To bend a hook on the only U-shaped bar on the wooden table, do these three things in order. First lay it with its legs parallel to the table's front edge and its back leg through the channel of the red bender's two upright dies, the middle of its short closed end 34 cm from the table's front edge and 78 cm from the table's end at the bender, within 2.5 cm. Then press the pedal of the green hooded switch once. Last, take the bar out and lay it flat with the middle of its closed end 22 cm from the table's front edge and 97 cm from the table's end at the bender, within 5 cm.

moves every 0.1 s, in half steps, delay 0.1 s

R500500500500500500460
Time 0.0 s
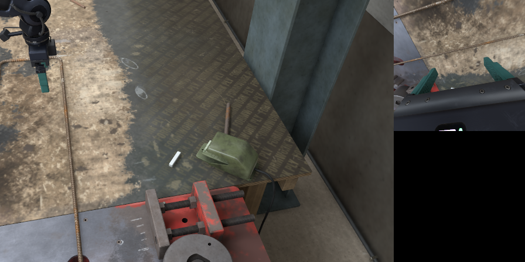C545 R408701497500600500473500596110e322587424

R502506498500506500460
R504516496500514500460
R507530493500526500500
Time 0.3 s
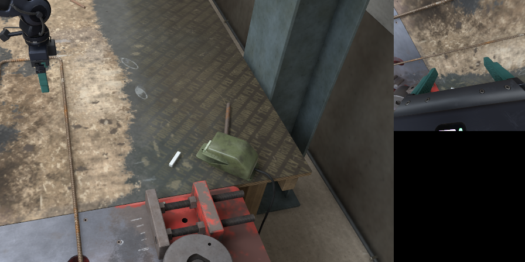C545 R408701497500600500473500596110e322587424

R509544491500536500460
R513554491500544500464
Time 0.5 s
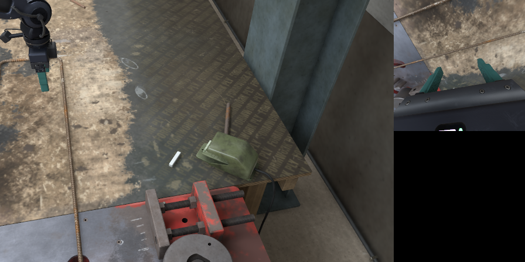C545 R408703496500600500477500597082e323587424

R513560489500548500500
R515560486500550500500
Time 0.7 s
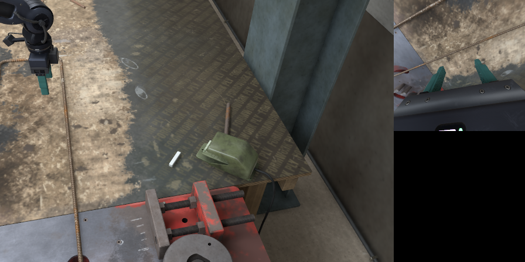C545 R409706495500600500488500599070e324588426

R513560487500550500500
R515560486500550500500
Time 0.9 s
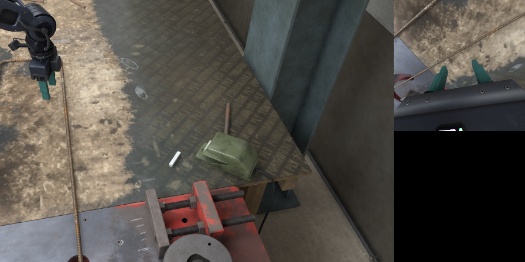C545 R410713494500600500506500600047e327589427

R515562488500550500500
R515562486500550500500
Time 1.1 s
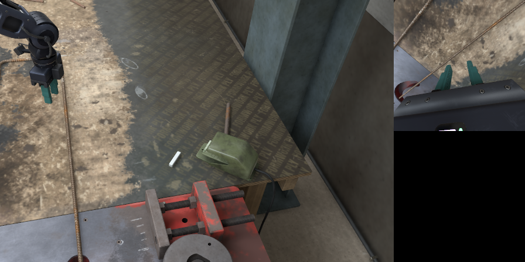C545 R412718493500600500520500598036e329590429

R515562486500550500500
R515560486500552498500
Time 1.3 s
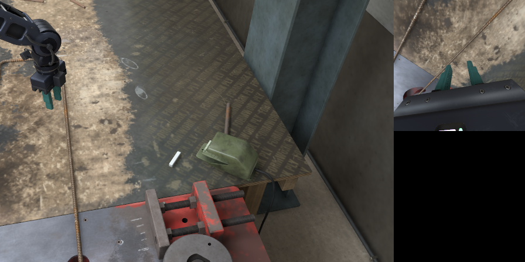C545 R413723492499600500534500594036e331591432

R513560489500552498500
R513562489500550498500
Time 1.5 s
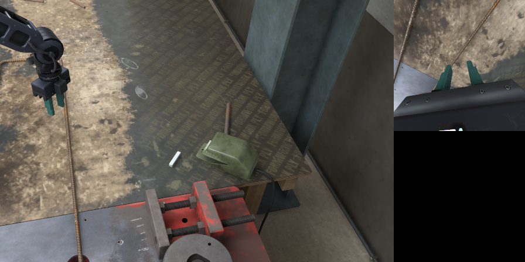C545 R414728491500600500547500588036e334592434

R513560487500550500500
R515562486500550500500
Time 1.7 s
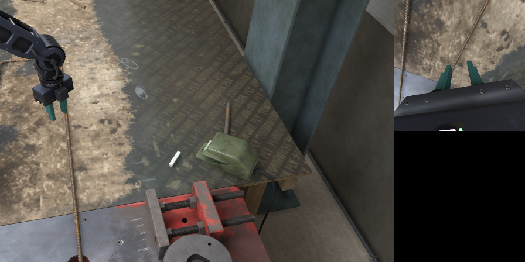C545 R415733490500600500560500580036e336593437

R515560486500550500500
R515560488500550500500
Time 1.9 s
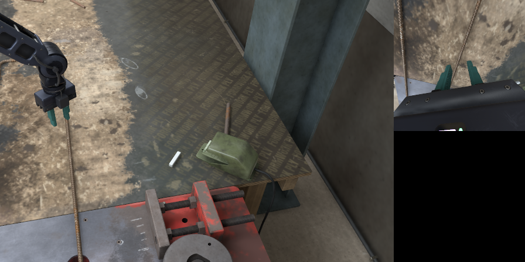C545 R416737489500600500568500573036e338595439

R513556489500550500500
R511550491500550500500
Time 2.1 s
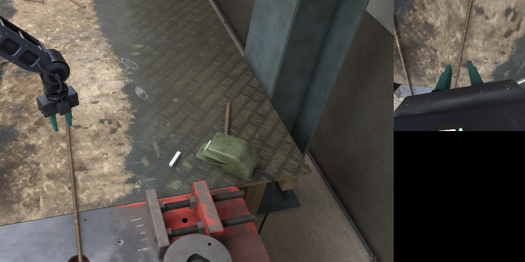C545 R418743488500600500580500559036e341597442

R509542491500550500500
R507550491500544500500
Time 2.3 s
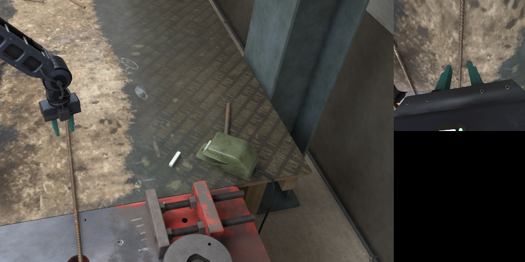C545 R419748487500600500588500547036e343599445

R509568491500530498500
R507578493500516498500
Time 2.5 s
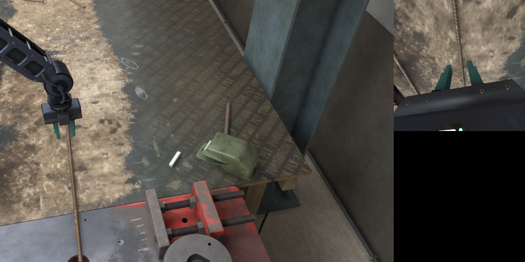C545 R419751486500600500594500534036e344600448

R506572495
R504548498
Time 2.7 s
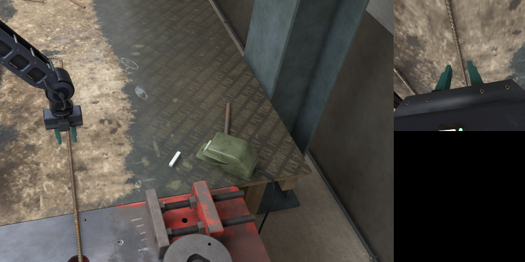C545 R420758486500600500596500528036e348603451

R502528498
hold
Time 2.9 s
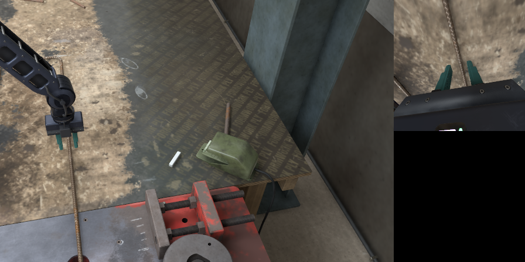C545 R420763485500600500596500527036e351605453

hold
R500500500
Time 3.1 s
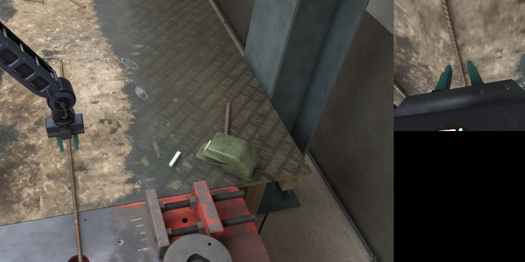C545 R420765485500600500596500527036e352606454

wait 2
R500518502
R500536502
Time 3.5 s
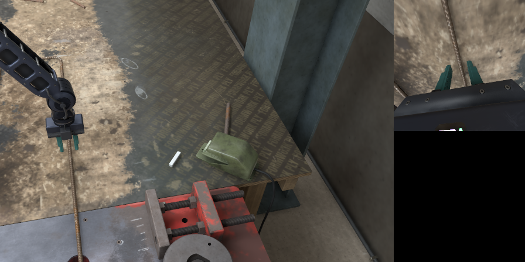C545 R421765485500600500596500527036e352606454

R500552502
R500552500
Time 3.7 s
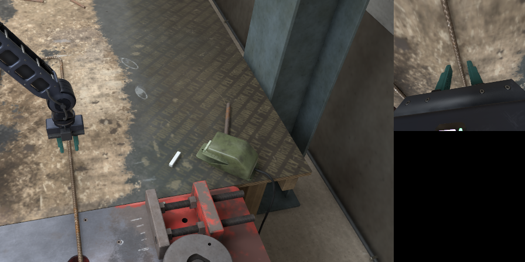C545 R421767485500600500596500528036e353607455

R500542500
R500530500
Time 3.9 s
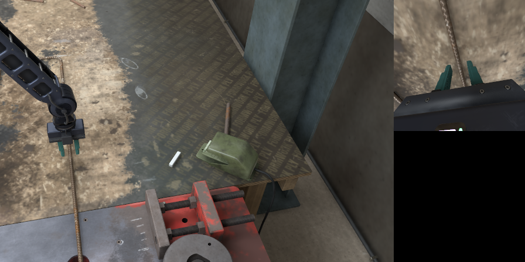C545 R421772485500600500596500528036e356609457

R500520500
R500514500
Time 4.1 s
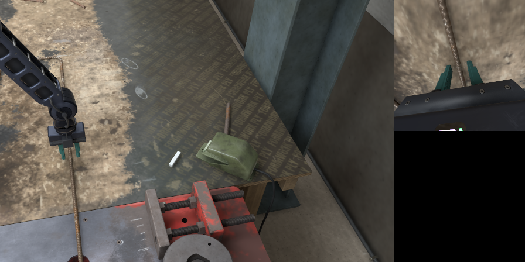C545 R421775485500600500596500527036e358611458

hold
hold
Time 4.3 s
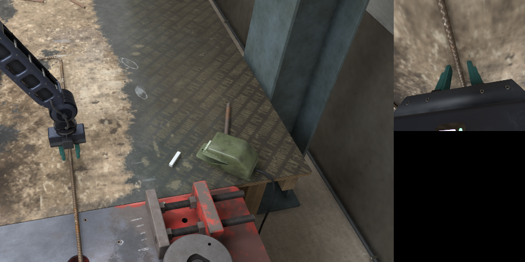C545 R421776485500600500596500527036e358612459

hold
R500504500
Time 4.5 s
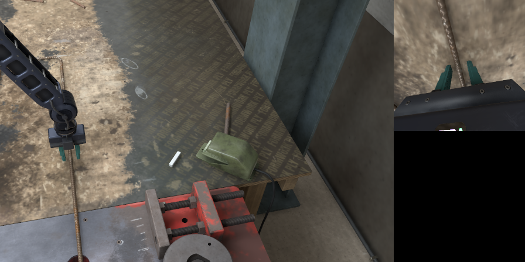C545 R421776485500600500596500528036e359612459

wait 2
R500500500
R500498500
R500496500
hold
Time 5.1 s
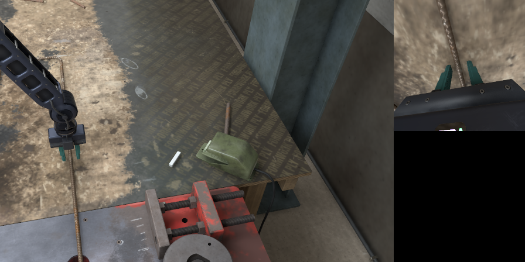C545 R421776485500600500596500528036e359612459

hold
hold
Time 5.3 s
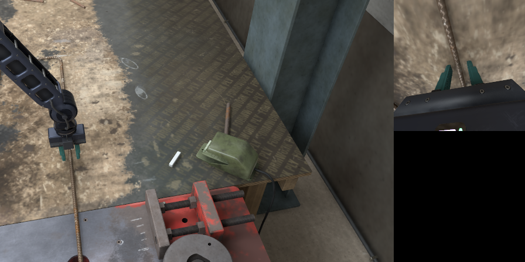C545 R421776485500600500596500527036e359612459

R500500500500500500464
hold
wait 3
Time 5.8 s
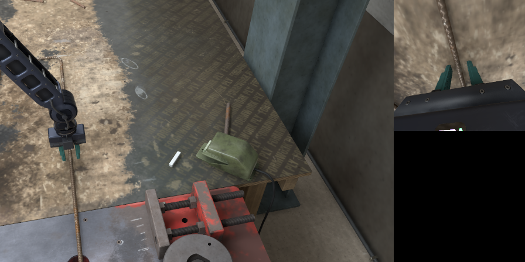C545 R421776485500600500596500527030e359612459

hold
R502496502
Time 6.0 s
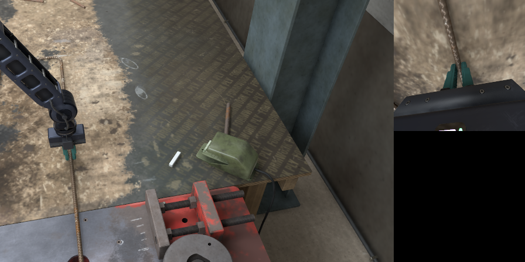C545 R420776485500600500596500527012e359612459

R506484501503500494500
R510466501505500487500
R522446498508500477500
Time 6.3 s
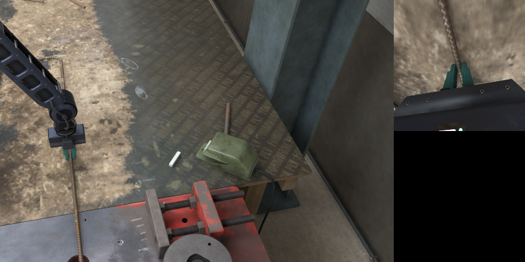C545 R421776485500600500596500527012e358612459

R534430497509500469500
R546420495511500465500
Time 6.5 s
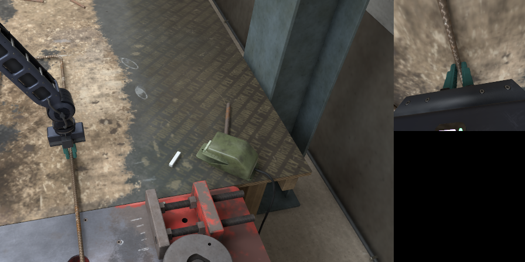C545 R421773485505600501596494527012e356609457

R554414495510500463500
R558412494511500465500
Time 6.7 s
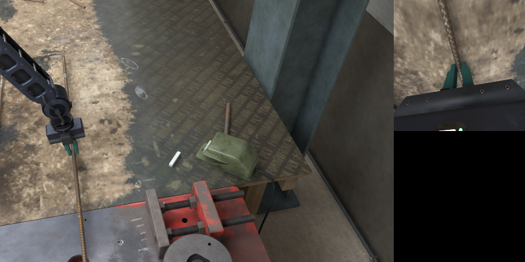C545 R425768485514599504595485527012e351606455

R566422495509500469500
R574446497506500479500
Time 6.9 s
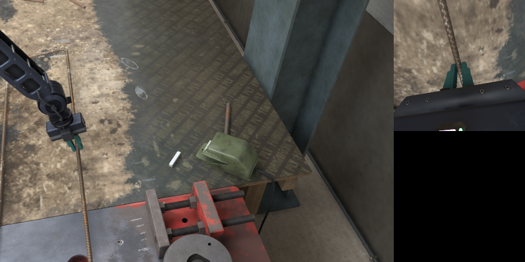C545 R428763485522597506594477526012e347603453

R582468498
R584482496501500494500
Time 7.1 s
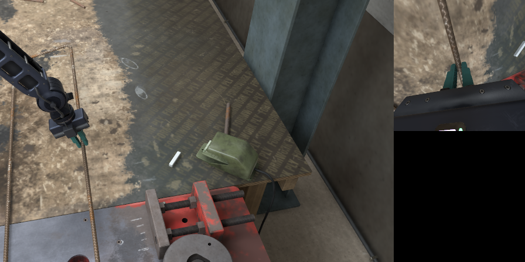C545 R434757484531595509591468526012e345602451

R580488496
R566488497
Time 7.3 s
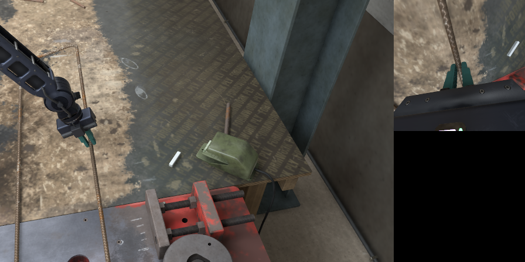C545 R441756484532594509591467526012e348603451

R550490499
R530490499
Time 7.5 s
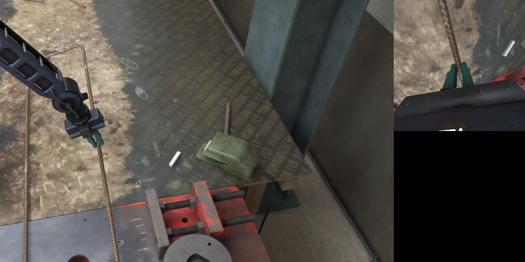C545 R447756484532594509591467526012e352605451

hold
hold
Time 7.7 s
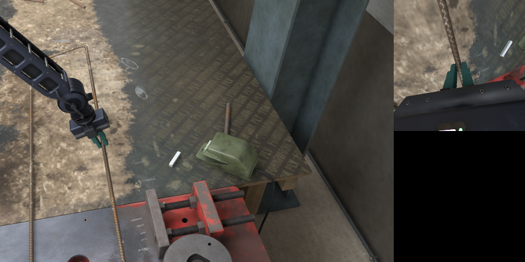C545 R450756484532594509591467526012e354606451

hold
R508498499500500502500
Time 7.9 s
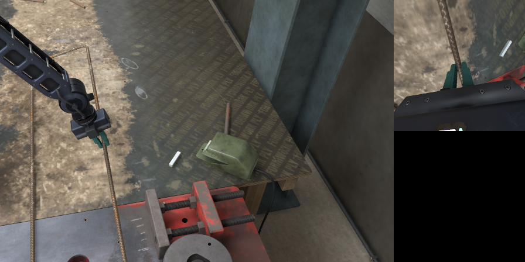C545 R450756484532594509591467526012e354606451

R512506501499500506500
R516514502497500510500
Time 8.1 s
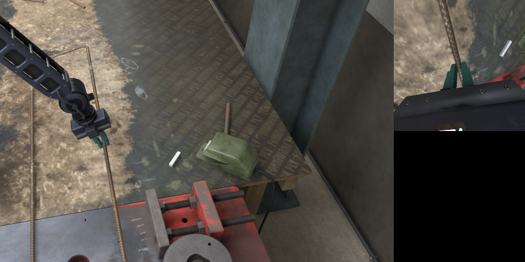C545 R450756484532594509591467526012e354606451

R514518503497500510500
R510524503495500513500
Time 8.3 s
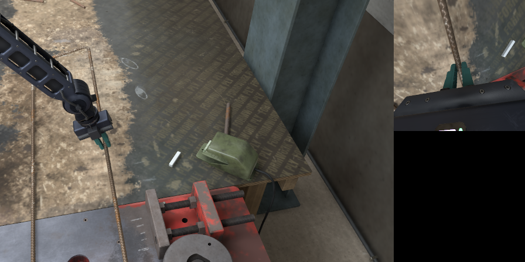C545 R451758484529595508592470526012e357607452

R508528501495500515500
R504538502494500519500
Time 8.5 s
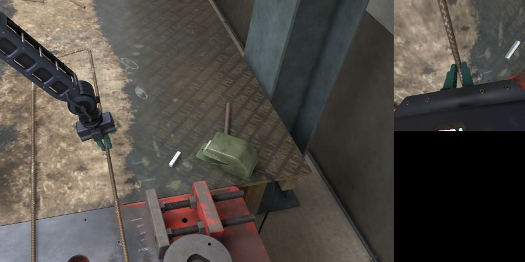C545 R452760484525597507593474526012e359609453

R500544500494498523500e554540513
R496550500492498525500e558546514
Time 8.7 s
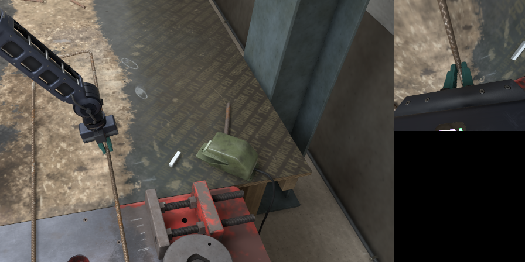C545 R453764484519598506594480526012e363612454

R494550501493498527500e558546512
R494542503494498523500e548542513
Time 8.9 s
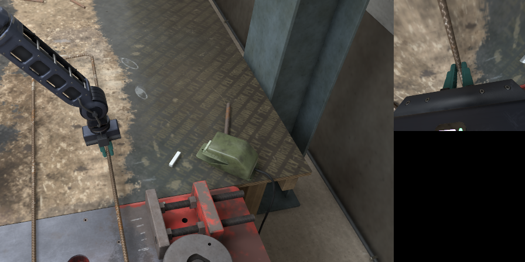C545 R453768484512599504596487526012e367616455

R496530500496498517500e535532511
R498514500e521518506
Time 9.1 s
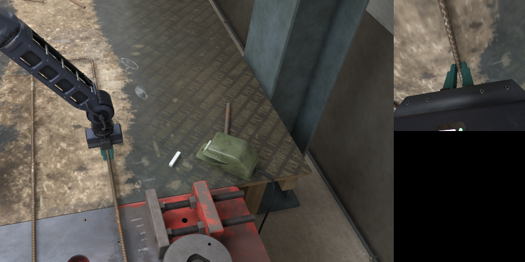C545 R452773484505600501596495526012e372619456

Re510508501
hold
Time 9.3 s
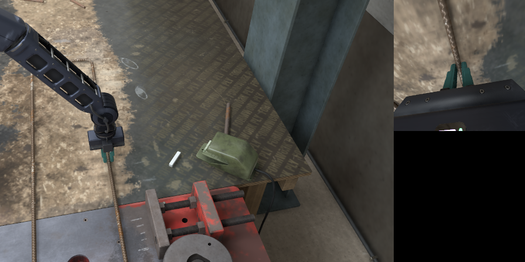C545 R452776484501600500596499527012e374622457

hold
R498500500500498500524
hold
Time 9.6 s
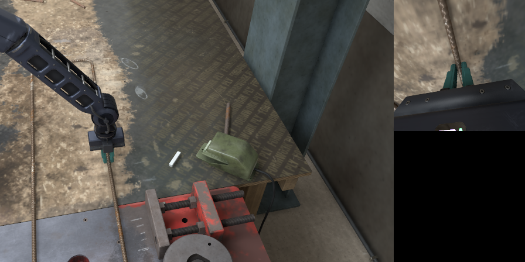C545 R452776484501600500596499527012e374622457

hold
hold
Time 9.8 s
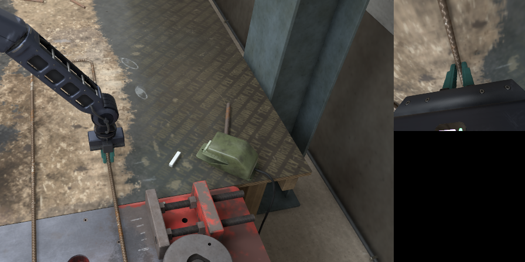C545 R452776484501600500596499527013e374622457

hold
hold
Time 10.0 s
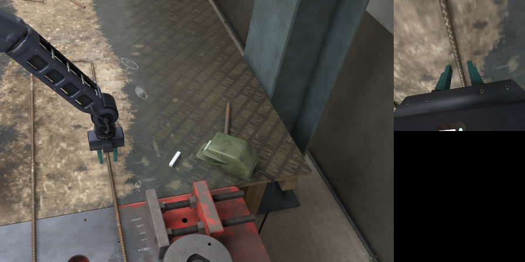C545 R452776484501600500596499527036e374622457

R500488500
R500466500
R506436501
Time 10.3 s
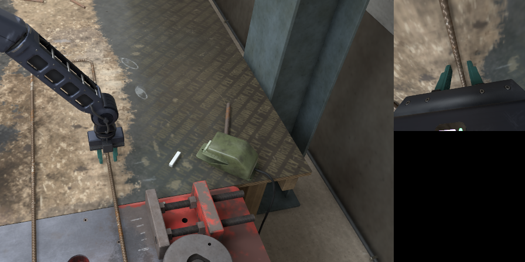C545 R452775484501600500596499528036e374622457

R517410504
R533406509498496498500
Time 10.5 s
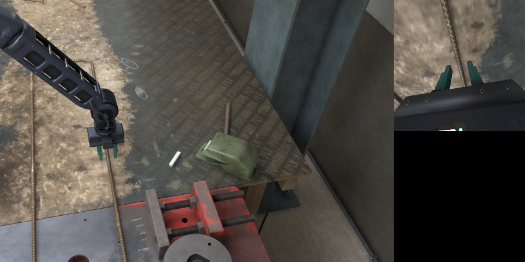C545 R452770484501600500596499527036e372620456

R548422513493488495500
R564450518487478491500
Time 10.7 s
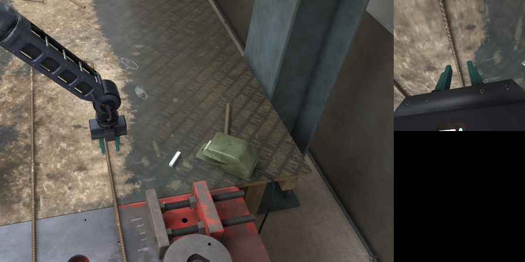C545 R454763485501600500596499528036e369617455

R583470522483468488500
R601482528480462484500
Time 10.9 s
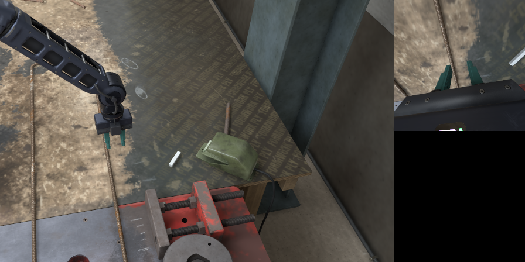C545 R461757487504600497594497535036e368616456

R614488531480460484500
R620490534480460482500
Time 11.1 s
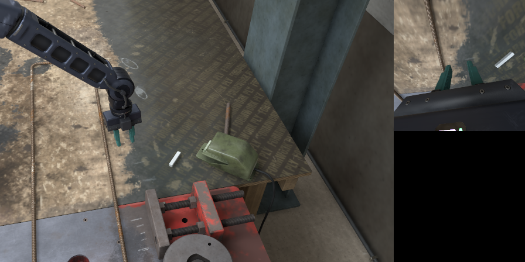C545 R469756489509599492589496545036e370620459

R624492536480460482500
R624492536480460482500
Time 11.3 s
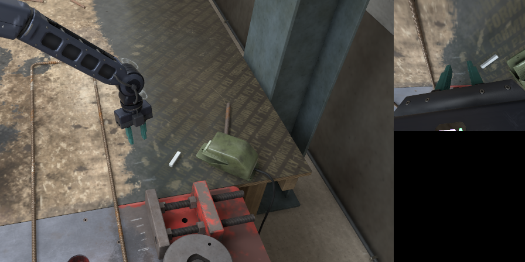C545 R479755492515598487583494555036e373624462

R626490536480460482500
R626490536480458482500
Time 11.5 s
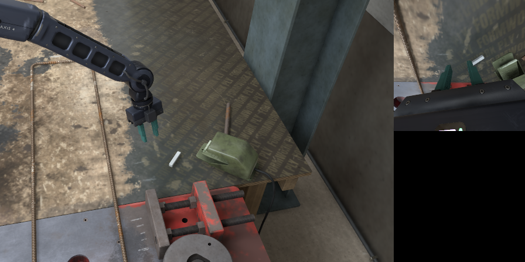C545 R490754495521596484576494565036e377629466

R626490538480458482500
R626490538480458482500
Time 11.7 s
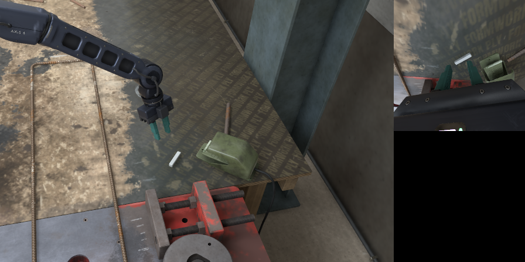C545 R500753498528594481567495574036e381635469

R624490538480460482500
R616494531482464484500
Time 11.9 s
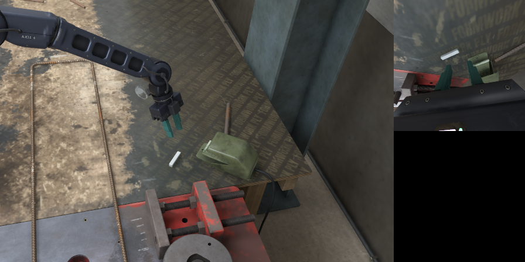C545 R510753501535592480558496582036e385641471

R601502522484470485500
R579512510489478489500
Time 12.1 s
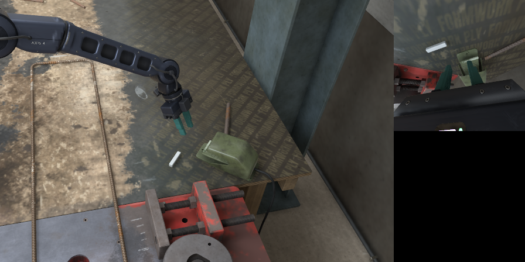C545 R518752503539590479551498586036e389648473

R559520502
R540520494
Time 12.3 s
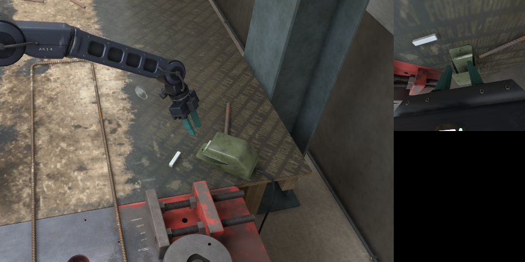C545 R526753505544587479543500590036e392653473

R523516494
hold
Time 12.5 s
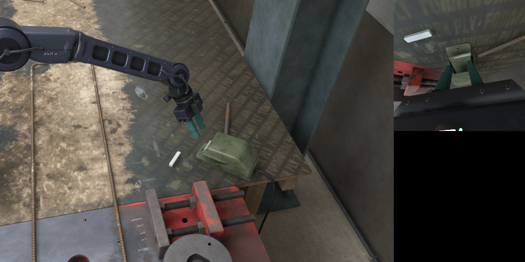C545 R530755504545587479542500591036e395657473

hold
hold
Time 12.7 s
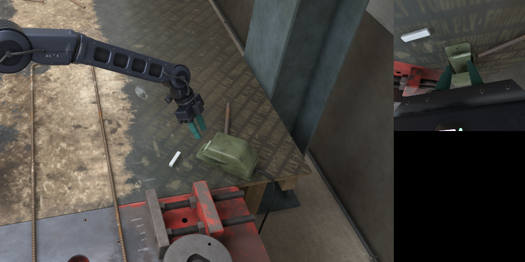C545 R531756504545586479542500591036e396658473

hold
R516512494
R531528487500502500500
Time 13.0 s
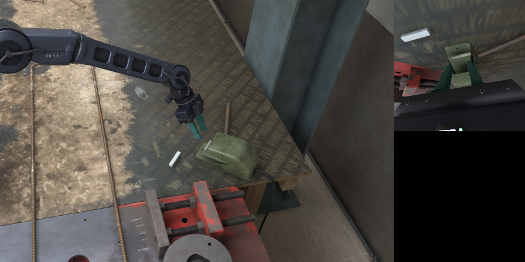C545 R531756504546586479542500591036e396658473

R546544477500504500500
R550548475500506500500
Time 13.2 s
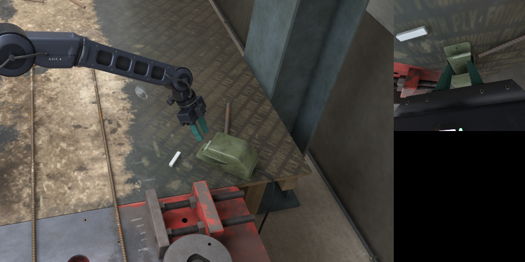C545 R533758503545587479543500590036e397660473

R542548480
R529544487
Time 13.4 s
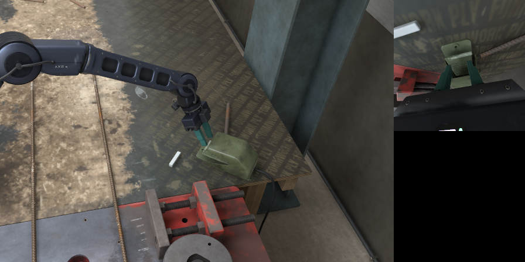C545 R538762501545587478544500590036e401666472

R514538495
R506536495
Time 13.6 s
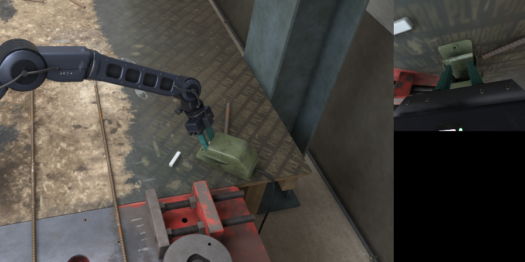C545 R540766500545587477545500589036e404670471

R502532498
R500534498
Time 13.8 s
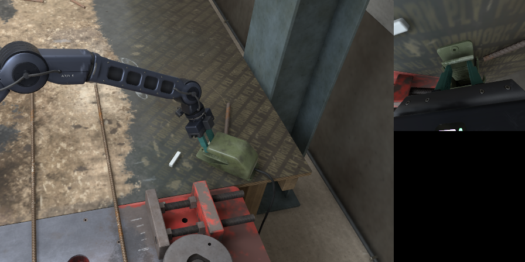C545 R540768500545586478545500589036e404672471

R500530498
R500518498
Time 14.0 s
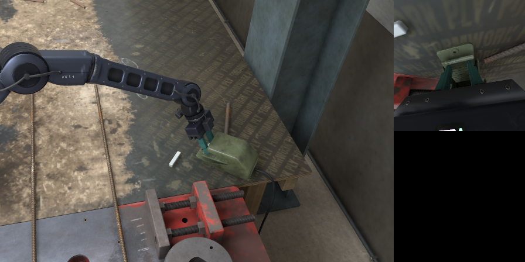C545 R540770500545586478545500589036e405673471

R500496498e505494489
R498472500e499482488
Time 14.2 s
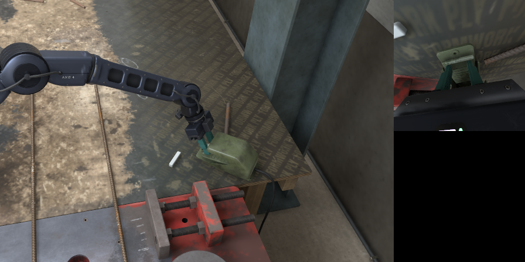C545 R540770500545586478545500589036e405674472

R486454505
R473442513
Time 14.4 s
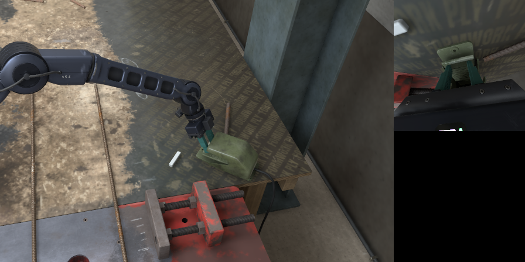C545 R540767500545586477545500589036e405672471

R450430521
R434424525
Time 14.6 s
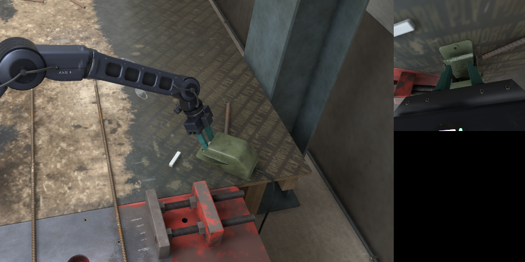C545 R538763501545586478545500590036e403669471

R427444511504508504500
R425464497509518507500
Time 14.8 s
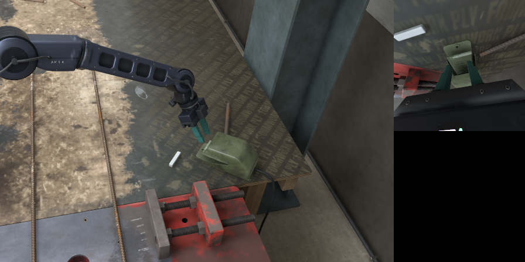C545 R534758502545586478545500589036e399662472

R423486476513530511500
R414500464517536512500
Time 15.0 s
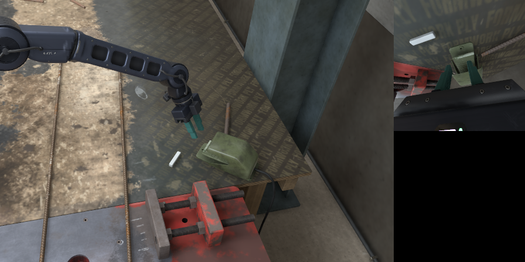C545 R526754502542588478550498587036e395655472

R407506455518540514500
R405508451520540514500
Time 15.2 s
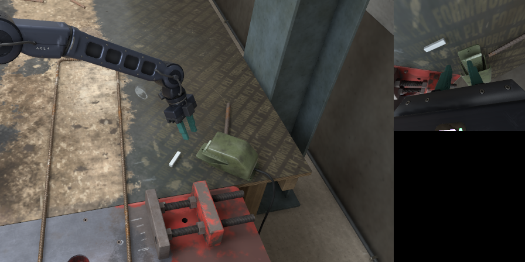C545 R519754499537590478558496581036e392650471

R405508451520540516500
R405508451520542516500
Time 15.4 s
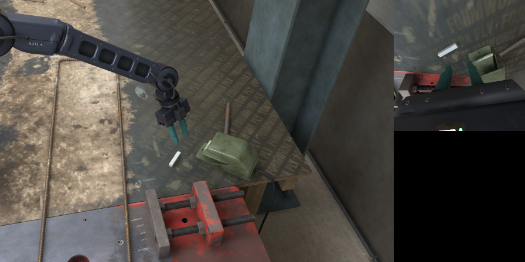C545 R511755495531593479568494573036e389645470

R405508451520542516500
R405508453520542516500
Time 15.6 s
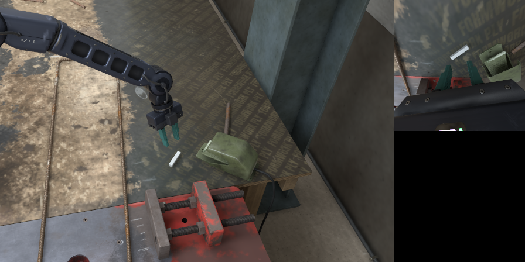C545 R503756491524595481576493564036e386639467

R405508453520540514500
R405508453520540516500
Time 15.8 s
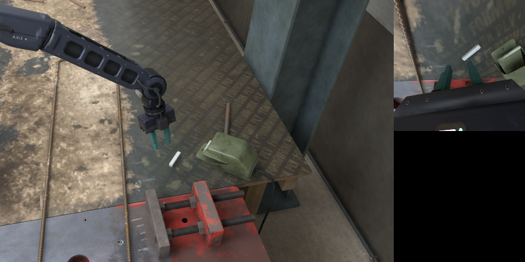C545 R495757487518597484584493555036e384635464

R405508453520542516500
R407508455520542516500
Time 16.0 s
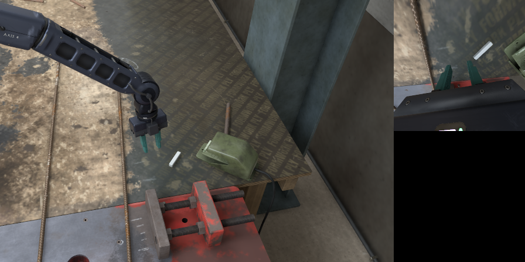C545 R487757483513598488590494544036e381630461

R411506457518540514500
R418506462515536513500
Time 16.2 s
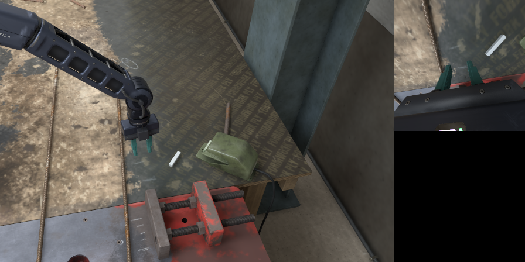C545 R480758479507599493595496532036e379626457

R435504468513528511500
R454504479511520509500
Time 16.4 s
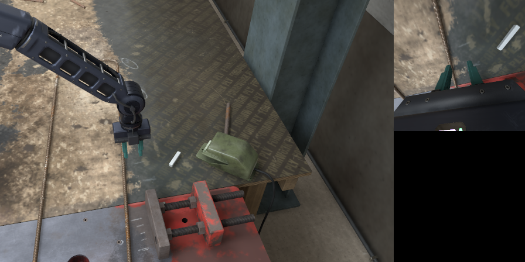C545 R473759476503600496597498522036e377622454

R473500487507512505500
hold
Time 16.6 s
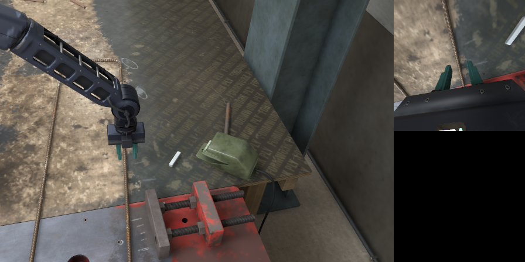C545 R469759474501600500599499517036e376620451

hold
hold
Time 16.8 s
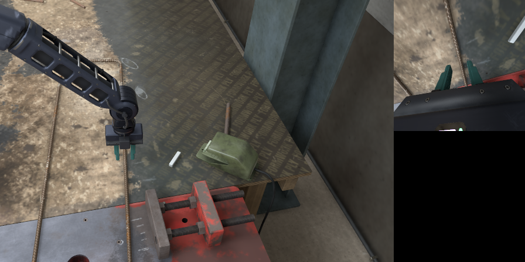C545 R468759474500600500599500515036e375619451

R500500498
hold
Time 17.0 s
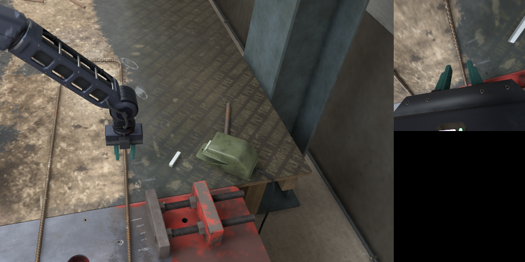C545 R468759474500600500599500515036e375619450

hold
hold
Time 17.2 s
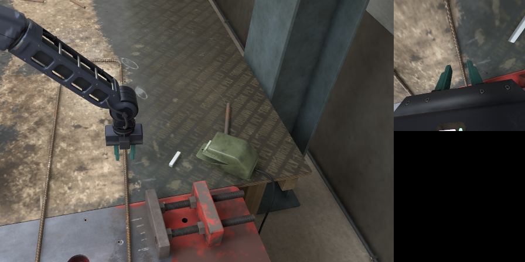C545 R468759474500600500599500515036e375619450

hold
hold
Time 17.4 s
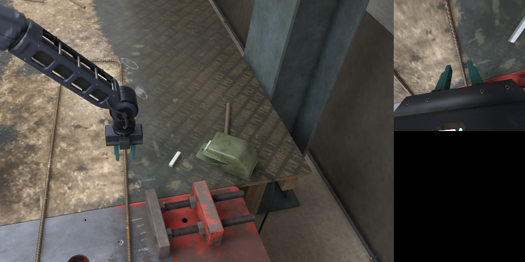C545 R468759474500600500599500515036e375619450

hold
hold
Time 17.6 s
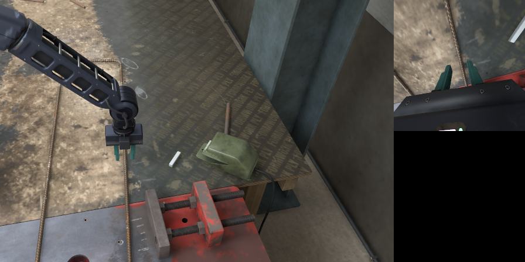C545 R468759474500600500599500515036e375619450

hold
hold
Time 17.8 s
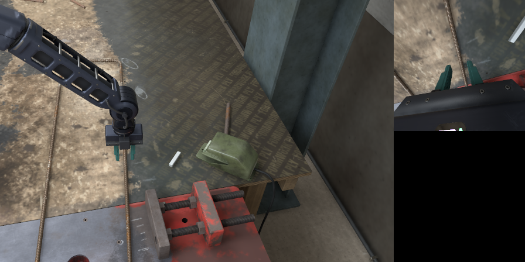C545 R468759474500600500599500515036e375619450

hold
hold
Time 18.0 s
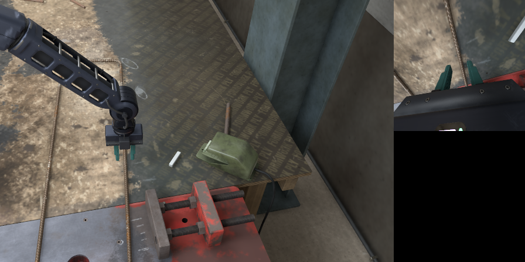C545 R468759474500600500599500515036e375619450

hold
hold
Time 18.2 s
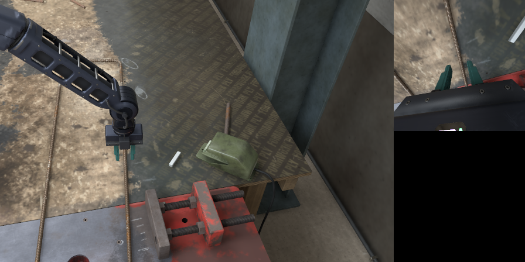C545 R468759474500600500599500515036e375619450

hold
hold
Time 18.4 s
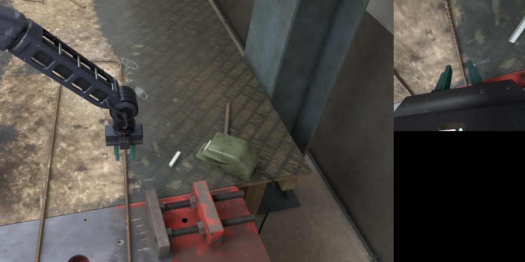C545 R468759474500600500599500515036e375619450

hold
hold
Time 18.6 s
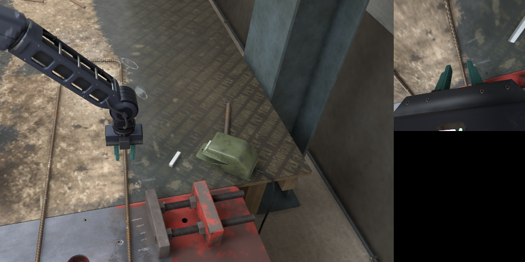C545 R468759474500600500599500515036e375619450

hold
hold
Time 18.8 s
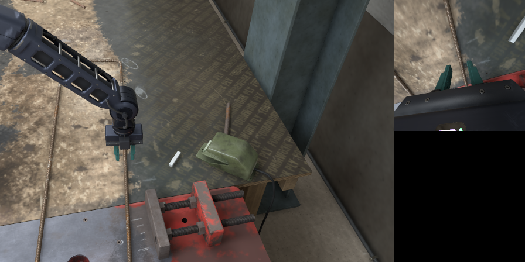C545 R468759474500600500599500515036e375619450

hold
hold
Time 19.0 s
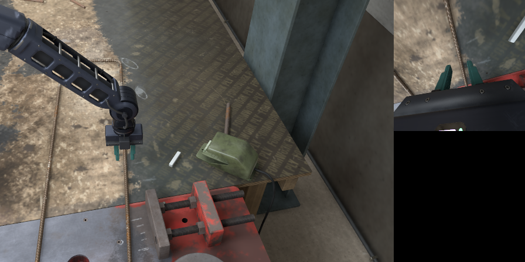C545 R468759474500600500599500515036e375619450

hold
hold
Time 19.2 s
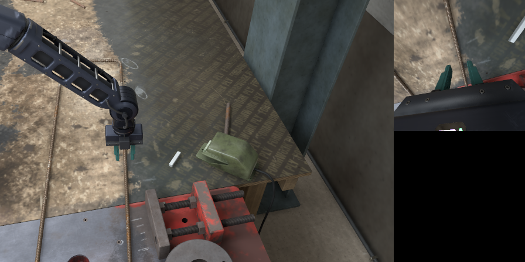C545 R468759474500600500599500515036e375619450

hold
R500520498
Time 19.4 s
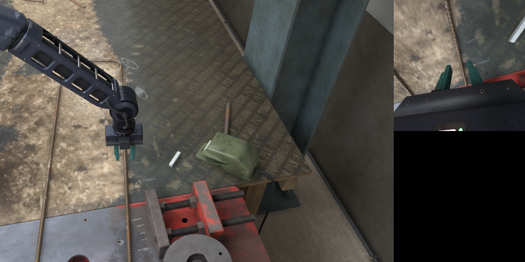C545 R468759474500600500599500515036e375619450

R502540496
R503566494
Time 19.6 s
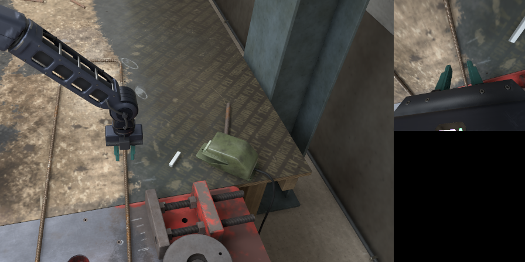C545 R468760474500600500599500515036e375619450

R503578492
R503572494
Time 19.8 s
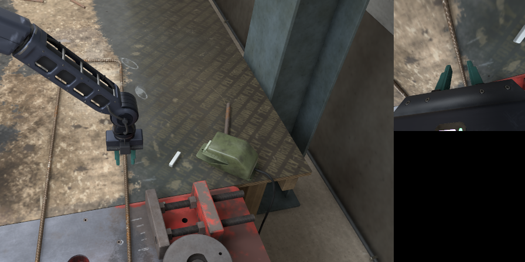C545 R468766473500600500599500515036e378621451

R502556496
R500536500
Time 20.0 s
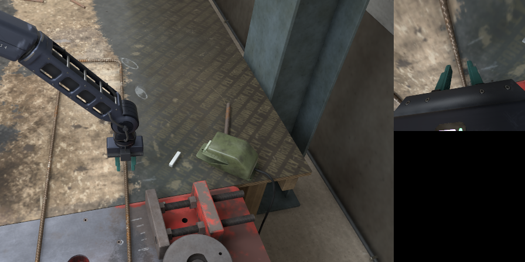C545 R469772472500600500599500515036e381625452

R500522500
R500512500
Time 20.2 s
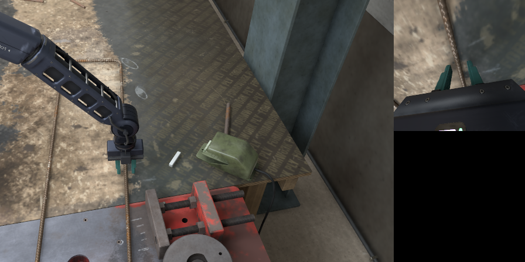C545 R469775472500600500599500515036e383627453

hold
hold
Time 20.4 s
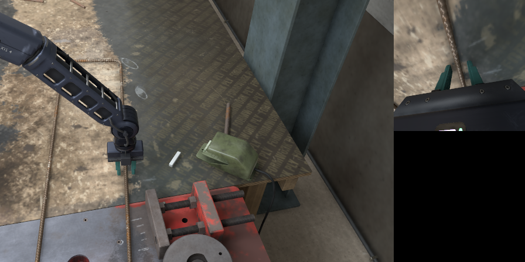C545 R469776472500600500599500515036e383627453

hold
R500500500500500500464
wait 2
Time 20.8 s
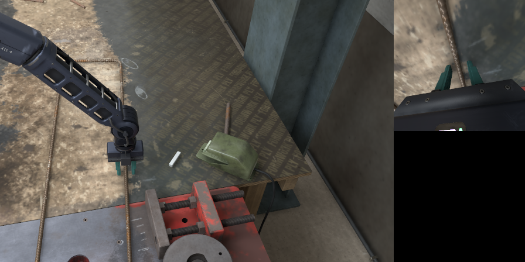C545 R469776472500600500599500515035e383627453

hold
hold
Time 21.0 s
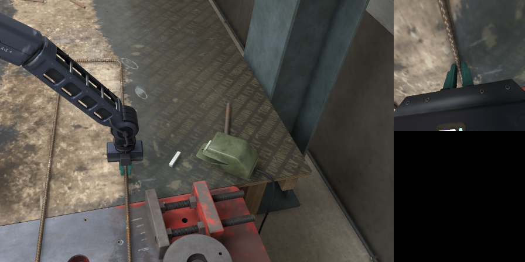C545 R468776472500600500599500515012e383627453

hold
R500492500500500496500
R498478500501500490500
R496462500502498482500e466462485
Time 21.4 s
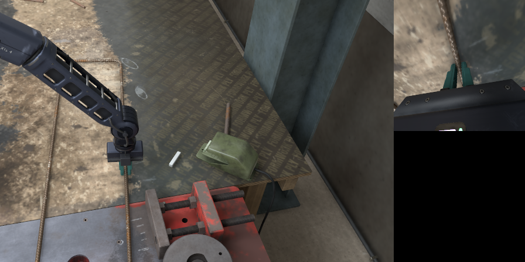C545 R468776472500600500599500515012e383627453

R496444500504498476500e452448481
R498428500505498471500e438438480
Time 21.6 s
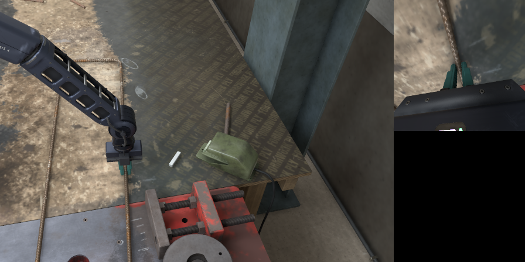C545 R468775472504600500599496515012e381625453

R500406500506498463500e422430482
R498396498508500459500
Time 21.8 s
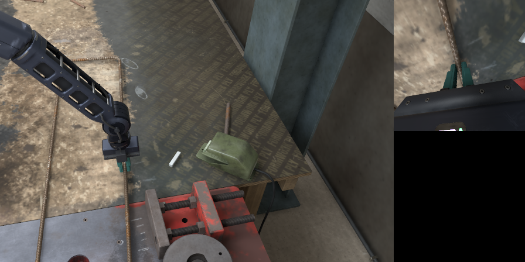C545 R468771472511599501598488515012e377621451

R492394499508500455500
R484408502506500461500
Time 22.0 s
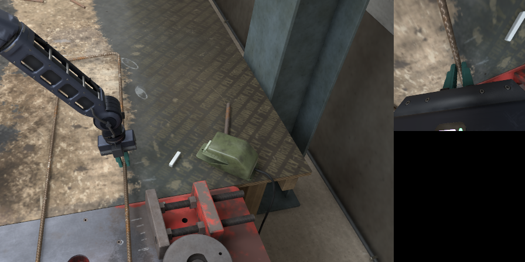C545 R468763472522597503596478515012e371615450

R475424507505500467500
R462450518504498478500
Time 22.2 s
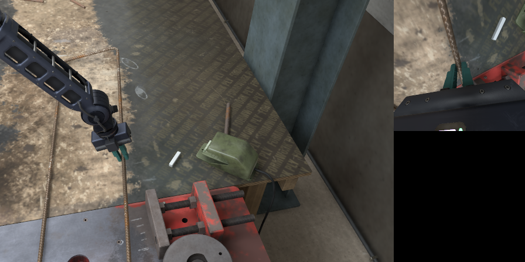C545 R467758472531595505594469515012e363610449

R445474536503496490500
R425496554500494502500
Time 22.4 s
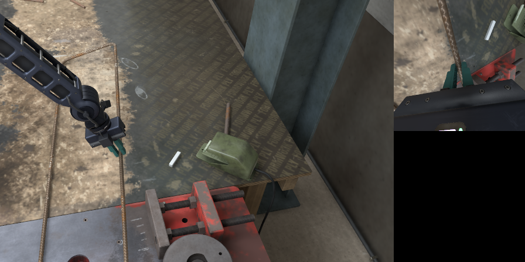C545 R465751472541591506590459514012e357606449

R410512569499494508500
R403530576498492516500
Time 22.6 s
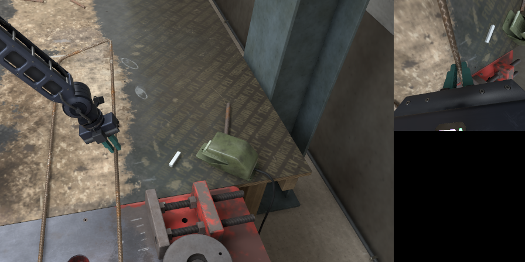C545 R460750476542591507589458515012e353605451

R403550578494492525500
R407568576493492535500
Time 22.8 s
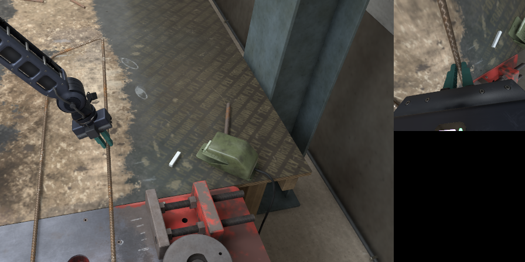C545 R452752482538592507591461517012e349605454

R413578573492492539500
R416578569492492541500
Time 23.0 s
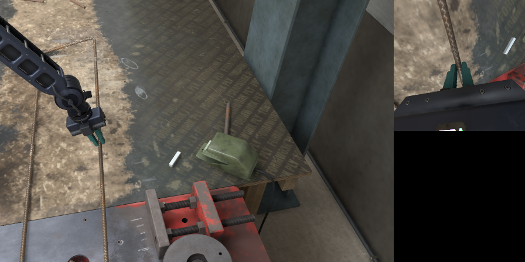C545 R445758488530595506593470519012e350607458

R418572567492494539500
R416556567493494531500
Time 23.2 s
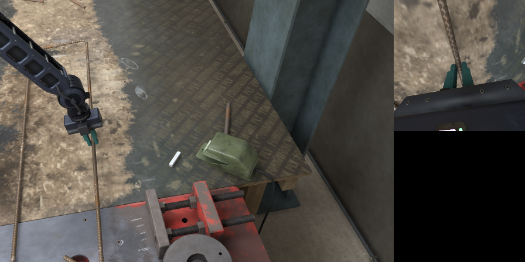C545 R438765494518598504596481522012e353611462

R414536565496494520500e501520532
R416518561
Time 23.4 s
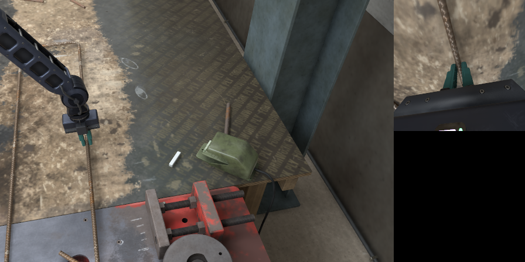C545 R431771499508600501597492524012e356614466

R421506554501496506500
R434502545500496504500
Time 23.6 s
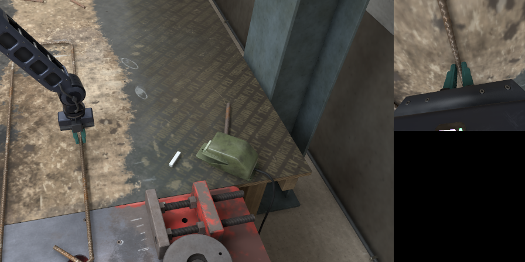C545 R424774504504600500597496525012e355615468

R449500535500496504500
R466498523
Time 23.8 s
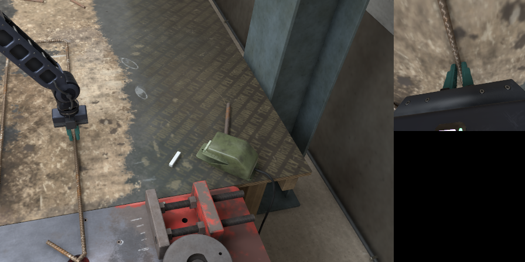C545 R418775508503600500597497526012e352615470

R481496512
hold
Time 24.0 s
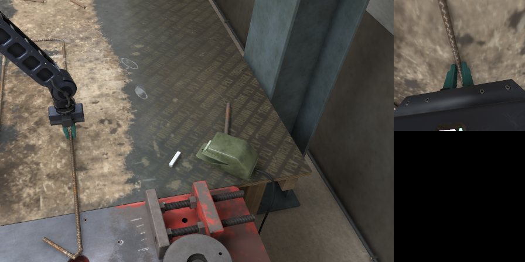C545 R416775510502600500597498526012e351615471

hold
hold
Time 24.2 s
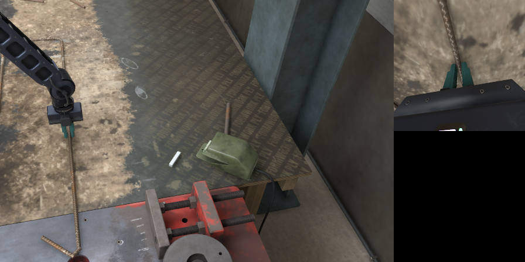C545 R414775511502600500597498526012e351615472

hold
R500494500500500500500
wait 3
R500500500500500500540
R500500500500500500540
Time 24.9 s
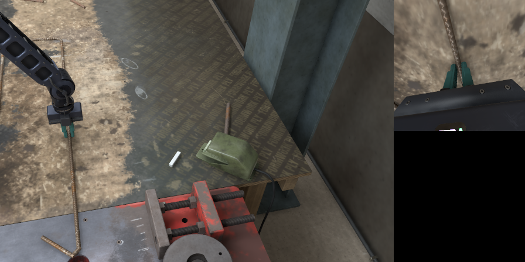C545 R414775511502600500597498526012e350615472

R500500500500500500540
R500500498500500500540
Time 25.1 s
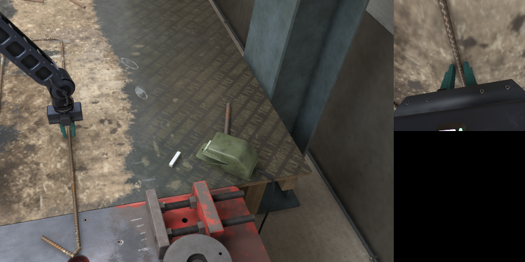C545 R414775511502600500597498526031e350615472

hold
hold
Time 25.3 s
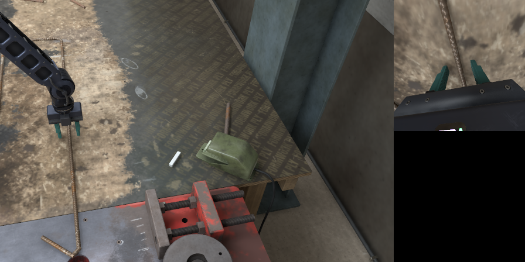C545 R414775511502600500597498526052e350615472

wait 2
R500490500
R500470500500498500500
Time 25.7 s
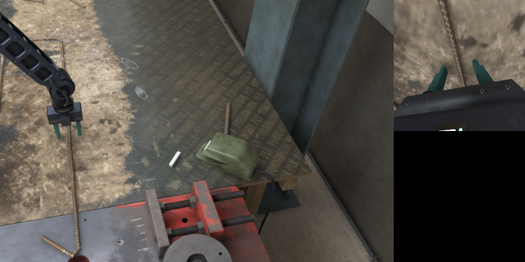C545 R414775511502600500597498526060e351615472

R500440500
R500408500
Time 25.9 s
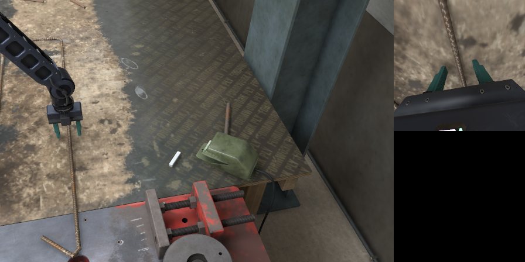C545 R414774511502600500596498526060e350614471

R500382500
R500372500
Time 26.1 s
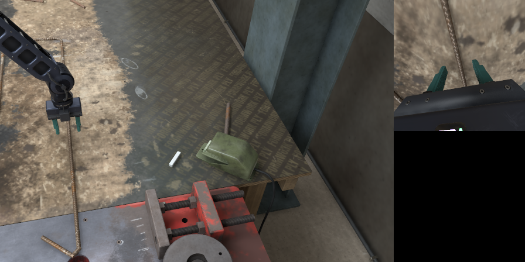C545 R414768511502600500596498527060e347611468

R500380500
R500404500
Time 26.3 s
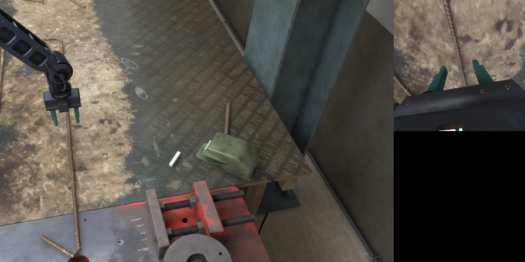C545 R414757511502600500596498527060e342606464

R500432500
hold
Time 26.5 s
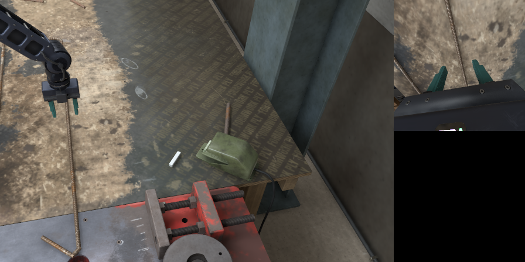C545 R414748511502600500596498527060e338603459

hold
R500496500
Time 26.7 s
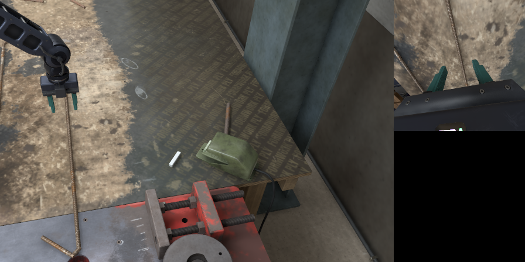C545 R414744511502600500596498527060e336601458

hold
hold
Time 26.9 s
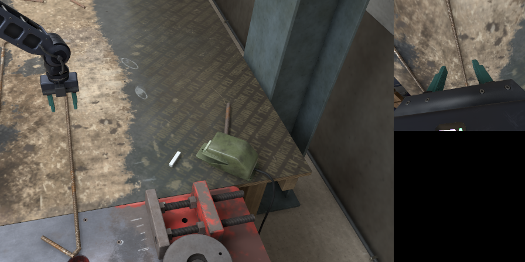C545 R414743511502600500596498527060e336601457

hold
hold
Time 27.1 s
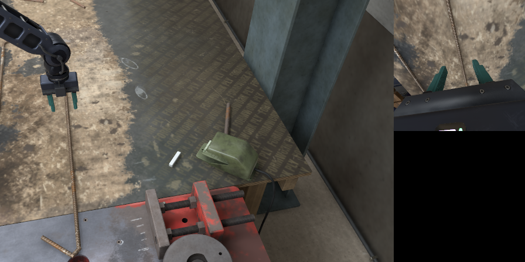C545 R414743511502600500596498527060e336601457

hold
hold
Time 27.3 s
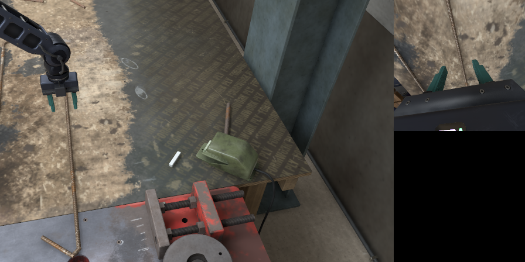C545 R414743511502600500596498527060e336601457

hold
hold
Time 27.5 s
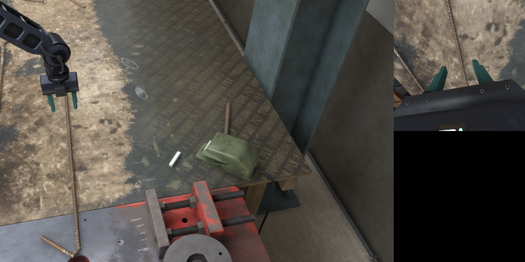C545 R414743511502600500596498527060e336601457

done
